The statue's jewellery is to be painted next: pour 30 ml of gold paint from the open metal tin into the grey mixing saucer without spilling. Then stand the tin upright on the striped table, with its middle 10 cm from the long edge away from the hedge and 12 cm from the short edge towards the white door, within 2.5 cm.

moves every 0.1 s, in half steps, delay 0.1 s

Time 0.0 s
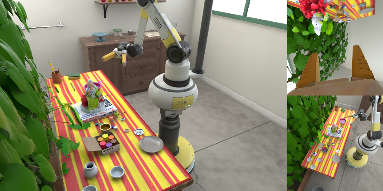C530 R457615559481507402597514482111e508527596

hold
R501502496503500503500
R505504488504498507500
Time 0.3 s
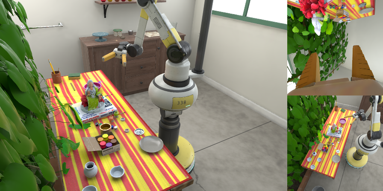C530 R457615559481507402597514482111e508527596

R509506476509494517500
R513508463516490526496
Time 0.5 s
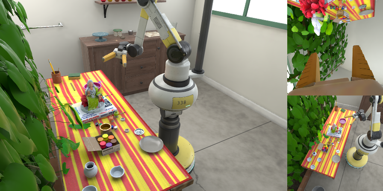C530 R458616558482509402597518484111e508527595

R518514448521486536500
R521518440524484542494
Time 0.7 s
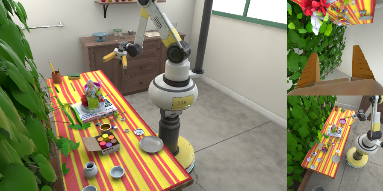C530 R460617553485513402595530489111e508525593

R519520436526480546500
R516522433527478550497
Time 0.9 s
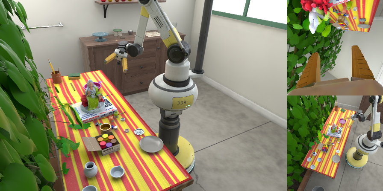C530 R462619547488520403589545498105e509523589

R513524430526474551500
R510526433524472553500
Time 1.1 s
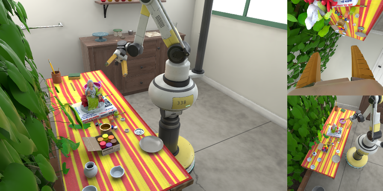C530 R463621539492527404579560511102e510520584

R508530433524470553500
R505530433523468552496
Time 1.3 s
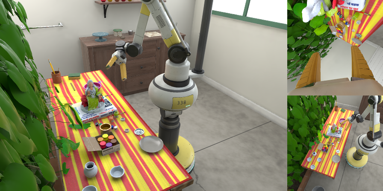C530 R464624532497535406564573525102e511519578

R501530435522466553500
R499532436520464554500
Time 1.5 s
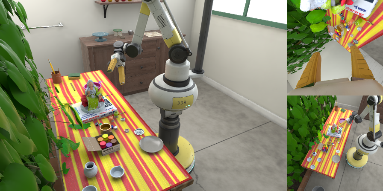C530 R465627525501542409545581538098e511517573

R496536436520462554500
R492536438519460553495
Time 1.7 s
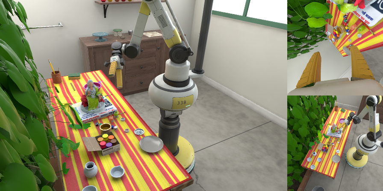C530 R465631518504549413522584549098e511517568

R489538438517456555500
R488540440516454556500
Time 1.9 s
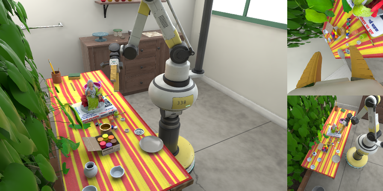C530 R464635511507556418498583556093e511516564

R485542442516452556500
R483542445516452553496
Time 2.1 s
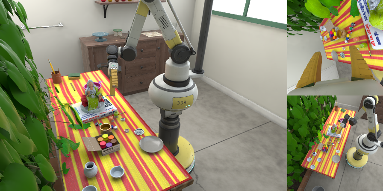C530 R462639505509562422471576558093e510517559

R483546445516448553500
R481548447513446553497
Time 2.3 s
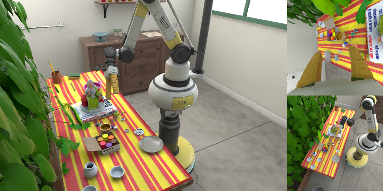C530 R461644499510569428447565554090e509518554

R481548450512444552500
R481550450512442552500
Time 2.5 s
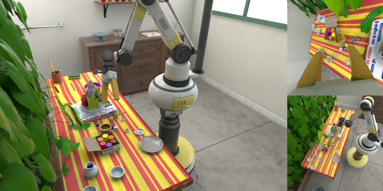C530 R459649493511574434426550544087e507520550

R483550454512442549500
R486548459511446546500
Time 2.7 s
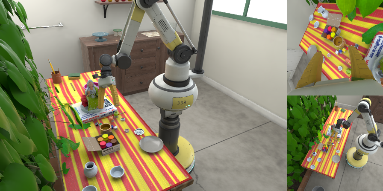C530 R457655488510579439410533528087e504522545

R488544466508452541500
R491540472508458535500
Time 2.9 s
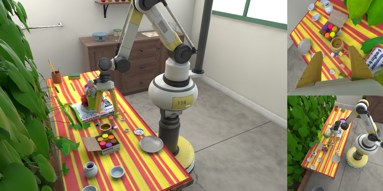C530 R455660484509583444402517510087e503525540

R491532481507468525500
R495520487505478515500
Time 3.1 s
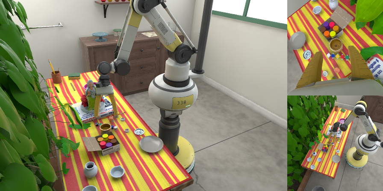C530 R454664481507585448400505496087e501527537

R498510493503488508500
hold
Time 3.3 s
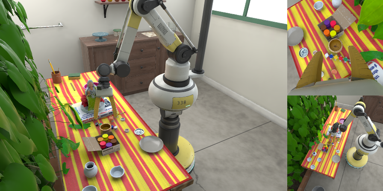C530 R454666480507586449401501489087e500529535

hold
R500500500
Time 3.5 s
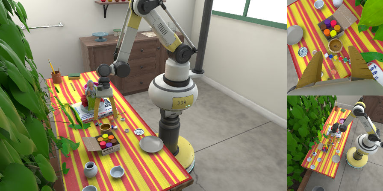C530 R454666480506586450401500488087e500529534

R500504497
R501512493
R501522487
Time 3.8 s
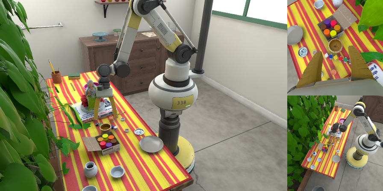C530 R454666479506586450401500488087e500529534

R502532480
R503538476
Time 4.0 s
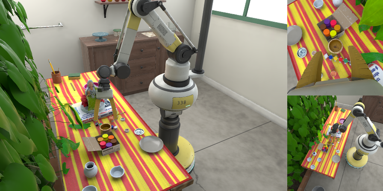C530 R454668478506586450401500488087e499531533

R502542474
R503542476
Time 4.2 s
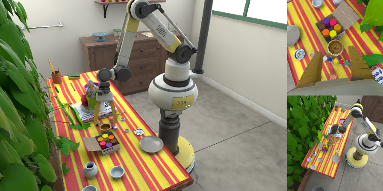C530 R454672476506586450401500488087e496534530

R502536477
R502524483
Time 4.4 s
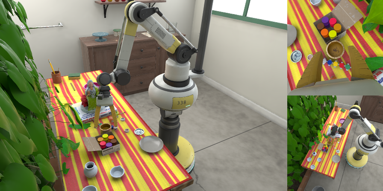C530 R455677473506586450401500488087e494538528

R501516490
hold
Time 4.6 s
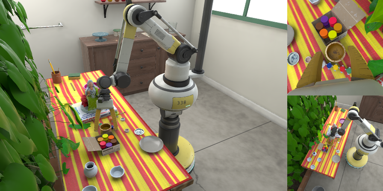C530 R455680471506586450401500488087e493540526

hold
hold
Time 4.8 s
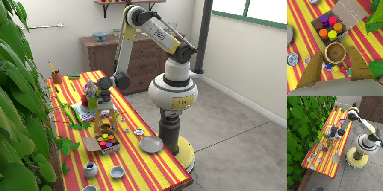C530 R455681471506586450401500488087e492541525

R500500500500500500460
R499500499500500500460
R500500500500500500460
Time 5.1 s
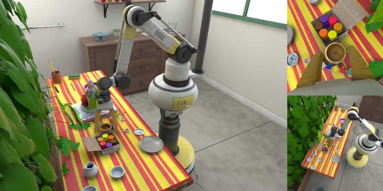C530 R455681471506586450401500488087e492541525

R500500500
hold
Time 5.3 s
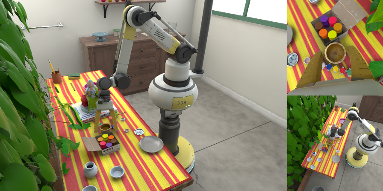C530 R455681471506586450401500488084e492541525

R500500500500500500460
R500500500500500500460
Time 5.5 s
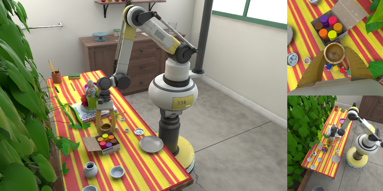C530 R455681471506586450401500488056e492541525

R500500500500500500490
R500500500500500500490
R500500500500500500490
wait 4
R500492500
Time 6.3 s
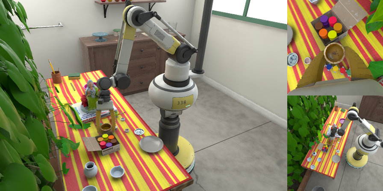C530 R455681471506586450401500488056e492541525

R500480500
R500460500
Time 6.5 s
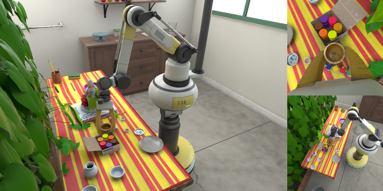C530 R455680471506586450401500488056e493541525

R500446500
R504444498499498501500
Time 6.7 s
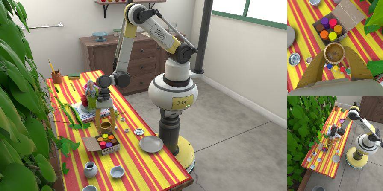C530 R455676471506586450401501488056e495538526

R511450497499496501500
R522462494503490503500
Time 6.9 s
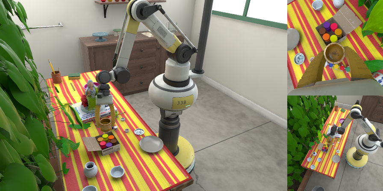C530 R455670471506586450401500488056e499533528

R534476490506484503500
R549490486507476504500
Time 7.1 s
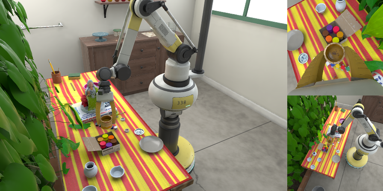C530 R457666470507587451401500485056e502529529

R562498481510470504500
R573502478513466504500
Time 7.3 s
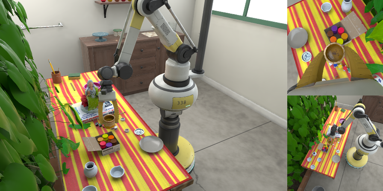C530 R462665469510588454403499477056e505527528

R576502478513466504500
R576502478512466505500
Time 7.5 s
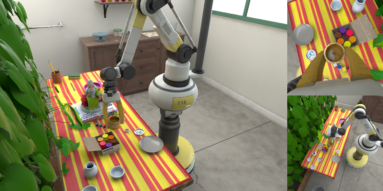C530 R469665466513591460406498465056e508526525

R576504478513464507500
R576508478516464509500
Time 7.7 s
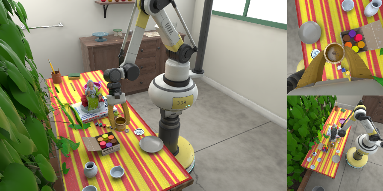C530 R477665464516592465411498454056e512525523

R574508479517468511500
R571510479517470514500
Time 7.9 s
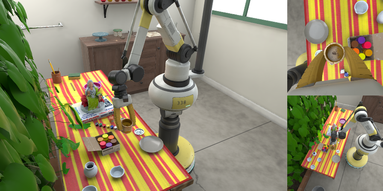C530 R486666461517595473419498442056e516525519

R569512479519472515500
R566514479519472518500
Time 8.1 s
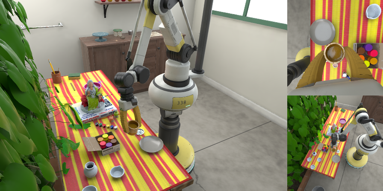C530 R495667459513598483427498431056e523524514

R562516481519474518500
R553514484516480518500
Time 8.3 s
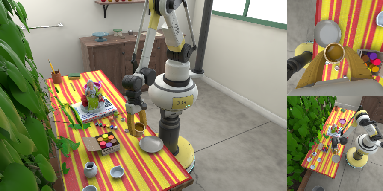C530 R500669457510599490433499426056e526524511

R542512487515484516500
R529508492510488510500
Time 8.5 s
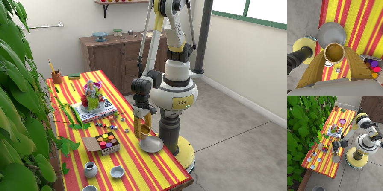C530 R506670455503600496439499421056e531525508

R518506495506494505500
R507502498
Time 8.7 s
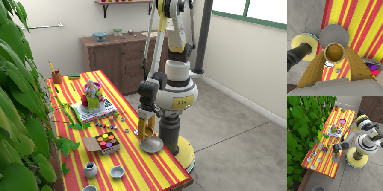C530 R509671454499600501443500418056e534526505

hold
R500498500500498500500
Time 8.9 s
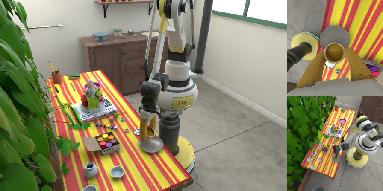C530 R510672454497600502443500418056e534526504

hold
hold
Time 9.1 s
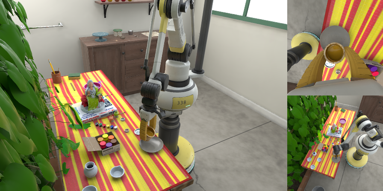C530 R510672454498600502444500417056e534526504

R500500500
hold
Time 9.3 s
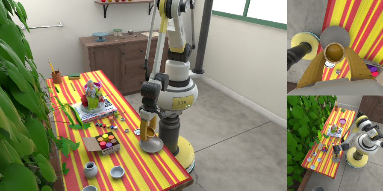C530 R510672454497600502444500417056e535526504

hold
hold
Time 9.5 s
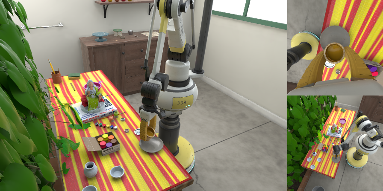C530 R510672454497600502444500417056e534526504

hold
hold
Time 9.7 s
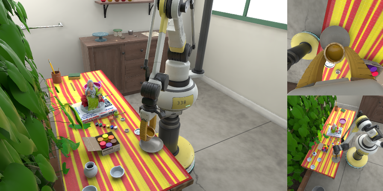C530 R510672454497600502444500417056e534526504

R500500500503500503500
R500498500506500508500
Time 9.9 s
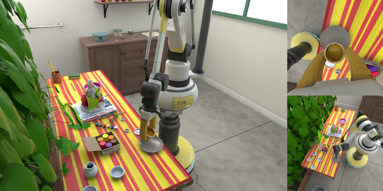C530 R510672454497600502444500417056e534526504

R500498500512500517500
R499498501516500523500
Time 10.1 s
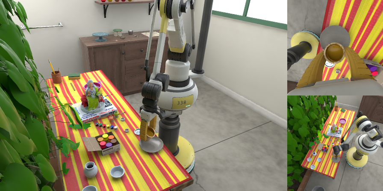C530 R510672454495600504444500417056e535526504

R499498501516500526500
R500498500516500526500
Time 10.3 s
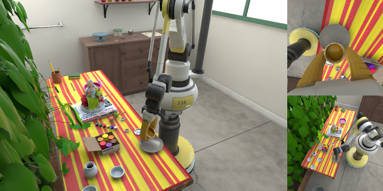C530 R510671454487599509444500417056e538527502

R500500500515500522500
R500500500513500518500
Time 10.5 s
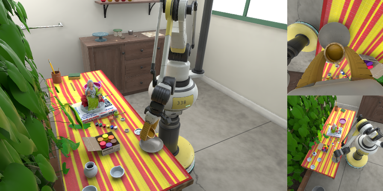C530 R510671454476596516444500417056e542529498

R499500501512500517500
R500500500510500515500
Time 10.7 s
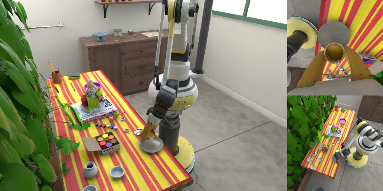C530 R510671454471594519444500417056e543530497

R501500499510500515500
R500500500510500515500
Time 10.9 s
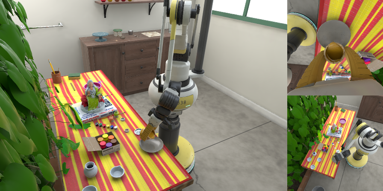C530 R510671454466591523444500417056e544532495

R500500500510500515500
R501500499509500514500
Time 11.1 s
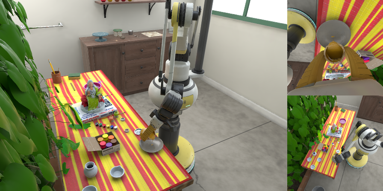C530 R510671454461588526444500417056e546534493

R501502499509500514500
R503502500510500515500
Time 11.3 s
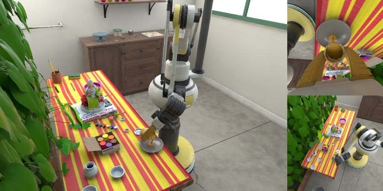C530 R510671454456585529444500417056e548536491

R501502499512502514500
R501500499510500512500
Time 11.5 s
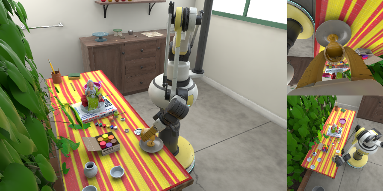C530 R510672454452582532444500417056e549538488

R501498499509500514500
R503496500509500514500
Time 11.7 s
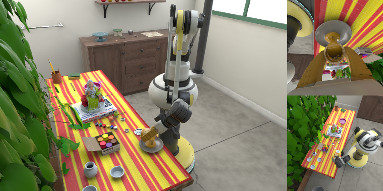C530 R511672454448578536444500417056e550541486

R501496499509500511500
R501498499506500508500
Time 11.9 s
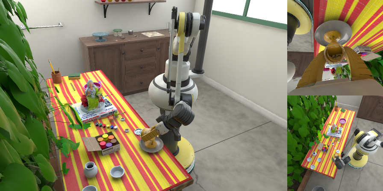C530 R511671454444574538444500417056e552543485

R500498500504500507500
hold
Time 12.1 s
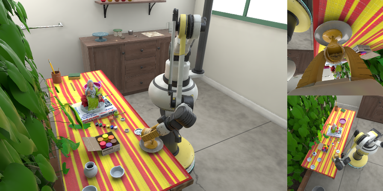C530 R511671454442571540444500417056e553544483

R501500499501500501500
hold
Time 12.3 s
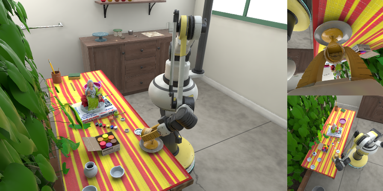C530 R511671454441570540444500417056e553545483

hold
hold
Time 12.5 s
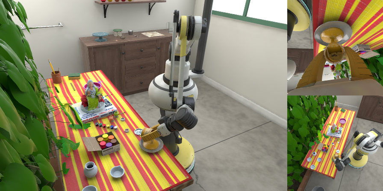C530 R511671454441569540444500417056e554545483

hold
R499500501499500499500
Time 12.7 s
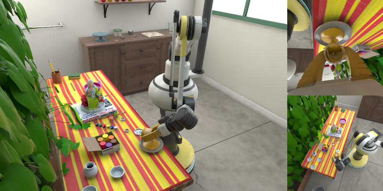C530 R511671454441570540444500417056e554545483

R499502501494500492500
R499504501490500485500
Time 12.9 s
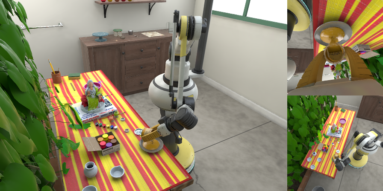C530 R511671454441570540444500417056e553545483

R496502502484500477500
R496500502481500471500
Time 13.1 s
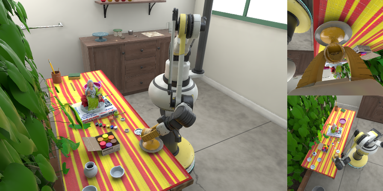C530 R511672454445574538444500417056e552543484

R497498503479500470500
R499498501479500470500
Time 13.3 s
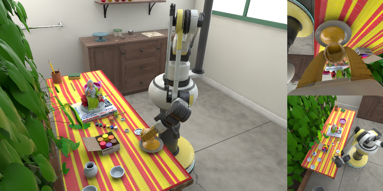C530 R510672454453582533444500417056e549538488

R499498501479500470500
R499498501479500470500
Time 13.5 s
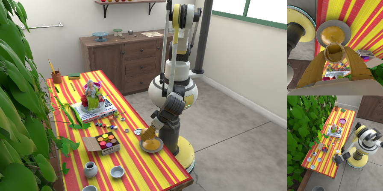C530 R510672454462589527444501417056e546534493

R500498500478500471500
R501500499479500470500
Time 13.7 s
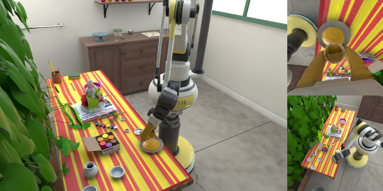C530 R510671454472594520444501417056e543530497

R501500499479500470500
R501502499479500470500
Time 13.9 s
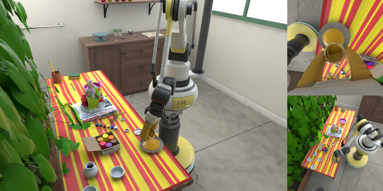C530 R510671454482598512444500417056e539528500

R503502500479500470500
R503502500479500470500
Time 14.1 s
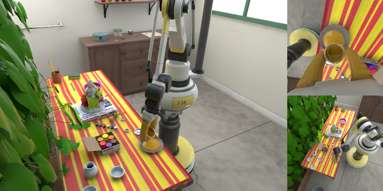C530 R511672454496600503444500417056e534526504

R503502497479500470500
R504504496481500471500
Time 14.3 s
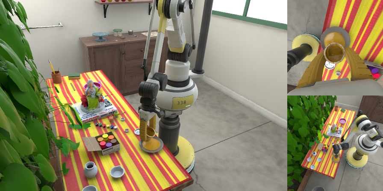C530 R511672454504600497444500417056e532526505

R503504497484500477500
R503502500488500483500
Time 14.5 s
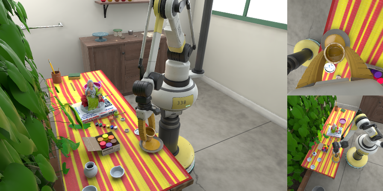C530 R511672453515598490444500417056e528527506

R503500500494500492500
hold
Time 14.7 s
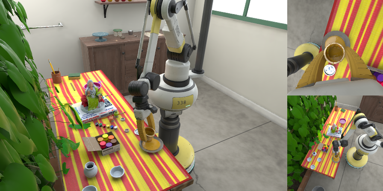C530 R511673453521597485444500417056e525528507

hold
hold
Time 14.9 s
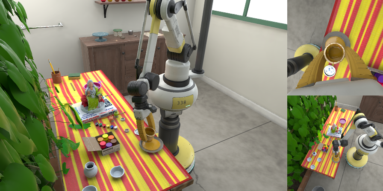C530 R512673453522596485444500417056e525528507

hold
hold
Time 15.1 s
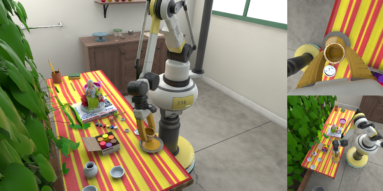C530 R512673453522596485444500417056e525528507

hold
hold
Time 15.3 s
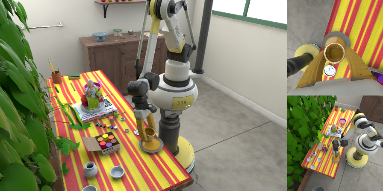C530 R512673453522596485444500417056e525528507

hold
hold
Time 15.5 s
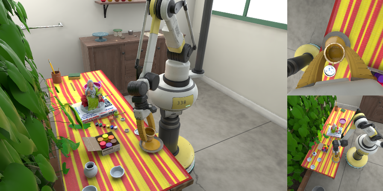C530 R512673453522596485444500417056e525528507

R501500496500502500500
R502500489499506499500
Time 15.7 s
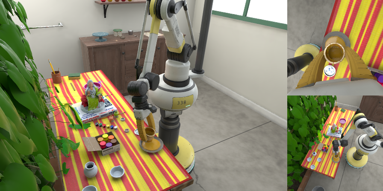C530 R512673453522596485444500417056e525528507

R508500477497510497500
R512500467496514496500
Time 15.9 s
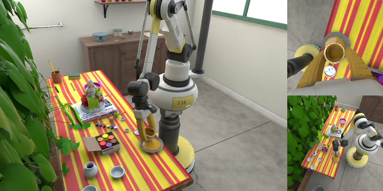C530 R512673452522596484443500418056e525528507

R514500456493520493500
R518500446491524492500
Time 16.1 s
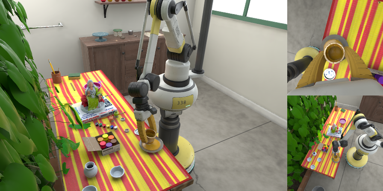C530 R513673449523596482439500421056e526529506

R520500434488528492500
R524500427488532492500
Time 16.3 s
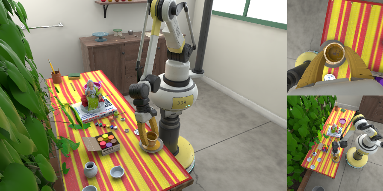C530 R515673444524594477432499427056e526530504

R526500426487534491500
R526500426487532491500
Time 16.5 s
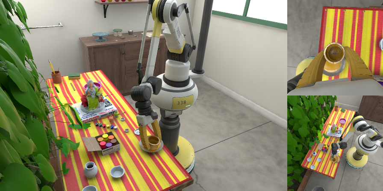C530 R517673436523593471424499435056e528531502

R523500428487530491500
R522500436488528492500
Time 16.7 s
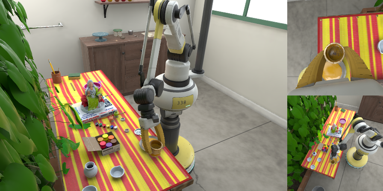C530 R520673428522591464417499445056e529533499

R517502447490524493500
R513508460491518495500
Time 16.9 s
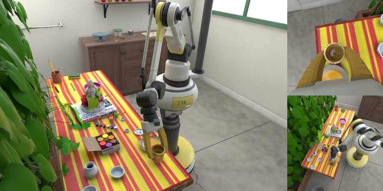C530 R522673421521589459411500454056e531534497

R508514474494512497500
R505520486496508499500
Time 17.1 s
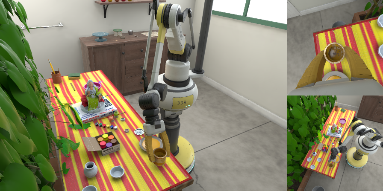C530 R524674416520587455408500460056e532536495

R503524494
R500526497
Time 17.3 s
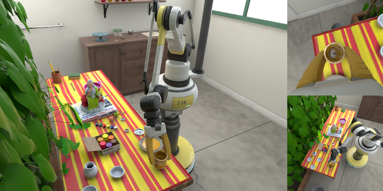C530 R524676414519586453407500463056e532538493

R500522500
R500516500
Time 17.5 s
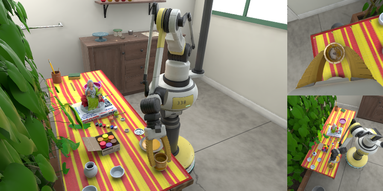C530 R524678414519586452407500463056e531540491

R500508500
hold
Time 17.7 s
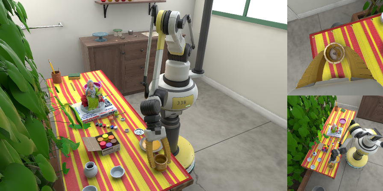C530 R524680414519586452407500463056e531542490

hold
hold
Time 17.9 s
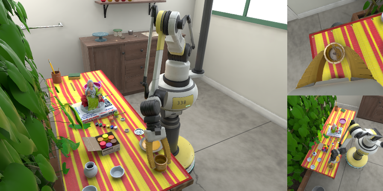C530 R524681414519586453407500463056e531542490

R500502500500500500529
hold
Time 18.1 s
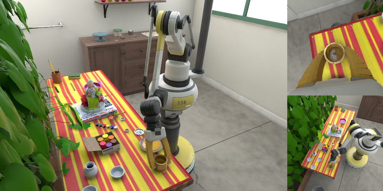C530 R524681414519586453407500463056e531542490

hold
hold
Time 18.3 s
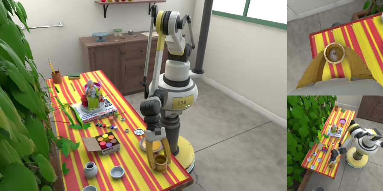C530 R524681414519586453407500463056e531542490

hold
hold
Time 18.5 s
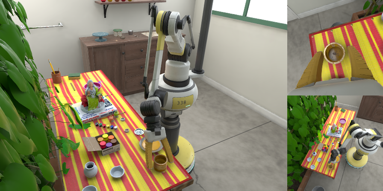C530 R524681414519586453407500463086e531542490

R500496503
R497490506
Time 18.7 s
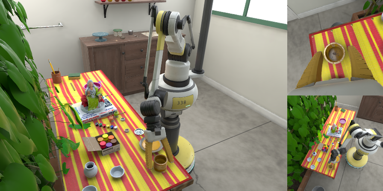C530 R524681414519586453407500463086e531542490

R496480510
R492468517
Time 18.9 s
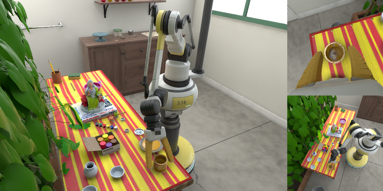C530 R524680415519586453407500463086e531541491

R491454524500500500503
R488444530
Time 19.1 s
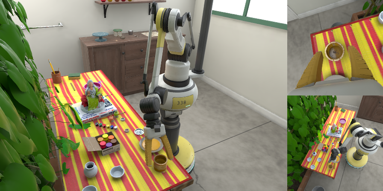C530 R524677416519586453407500463086e531538493

R488438530500500500513
R488434530
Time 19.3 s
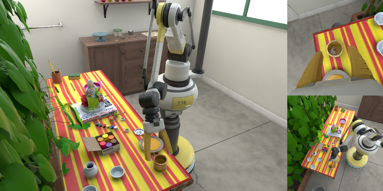C530 R522671419519586453407500463086e531533498

R490430529500500500522
R490436526
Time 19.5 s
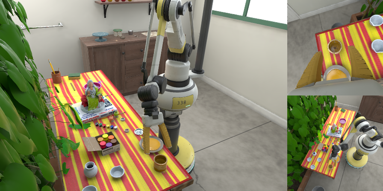C530 R521664422519586453407500463092e533527504

R494450519500500500503
R495466512
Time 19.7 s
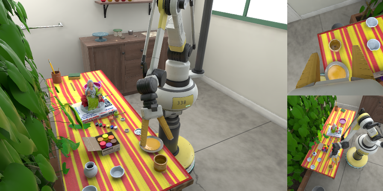C530 R520657425519586453407500463108e534522510

R497482506
R499492501
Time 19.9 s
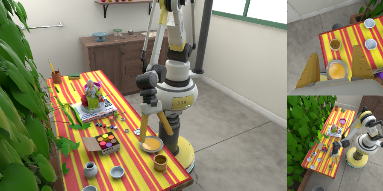C530 R520653427519586453407500463111e535519514

hold
hold
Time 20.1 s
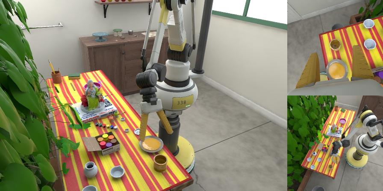C530 R519652427519586453407500463111e536519514

hold
hold
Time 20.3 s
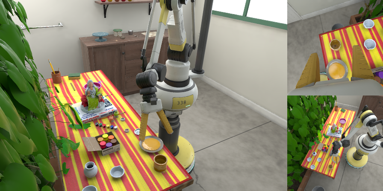C530 R519652427519586453407500463111e536519514

hold
hold
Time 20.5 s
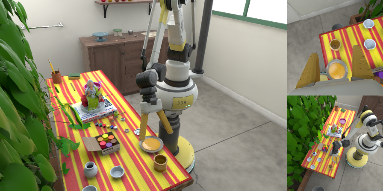C530 R519652427519586453407500463111e536519514

hold
hold
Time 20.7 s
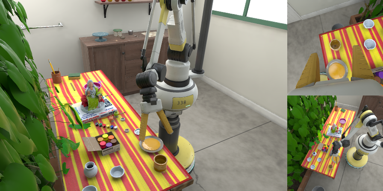C530 R519652427519586453407500463111e536519514

hold
hold
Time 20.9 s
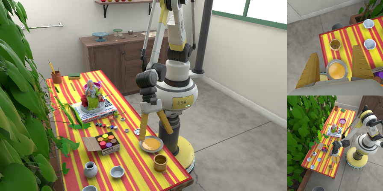C530 R519652427519586453407500463111e536519514

hold
hold
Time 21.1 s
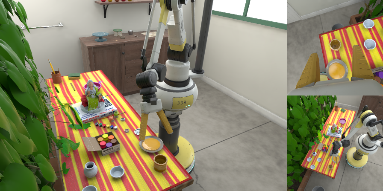C530 R519652427519586453407500463111e536519514

hold
hold
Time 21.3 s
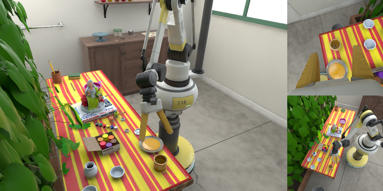C530 R519652427519586453407500463111e536519514

hold
hold
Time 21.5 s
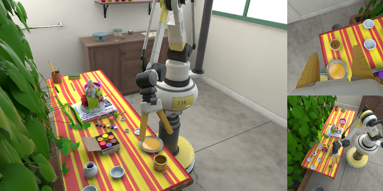C530 R519652427519586453407500463111e536519514

done
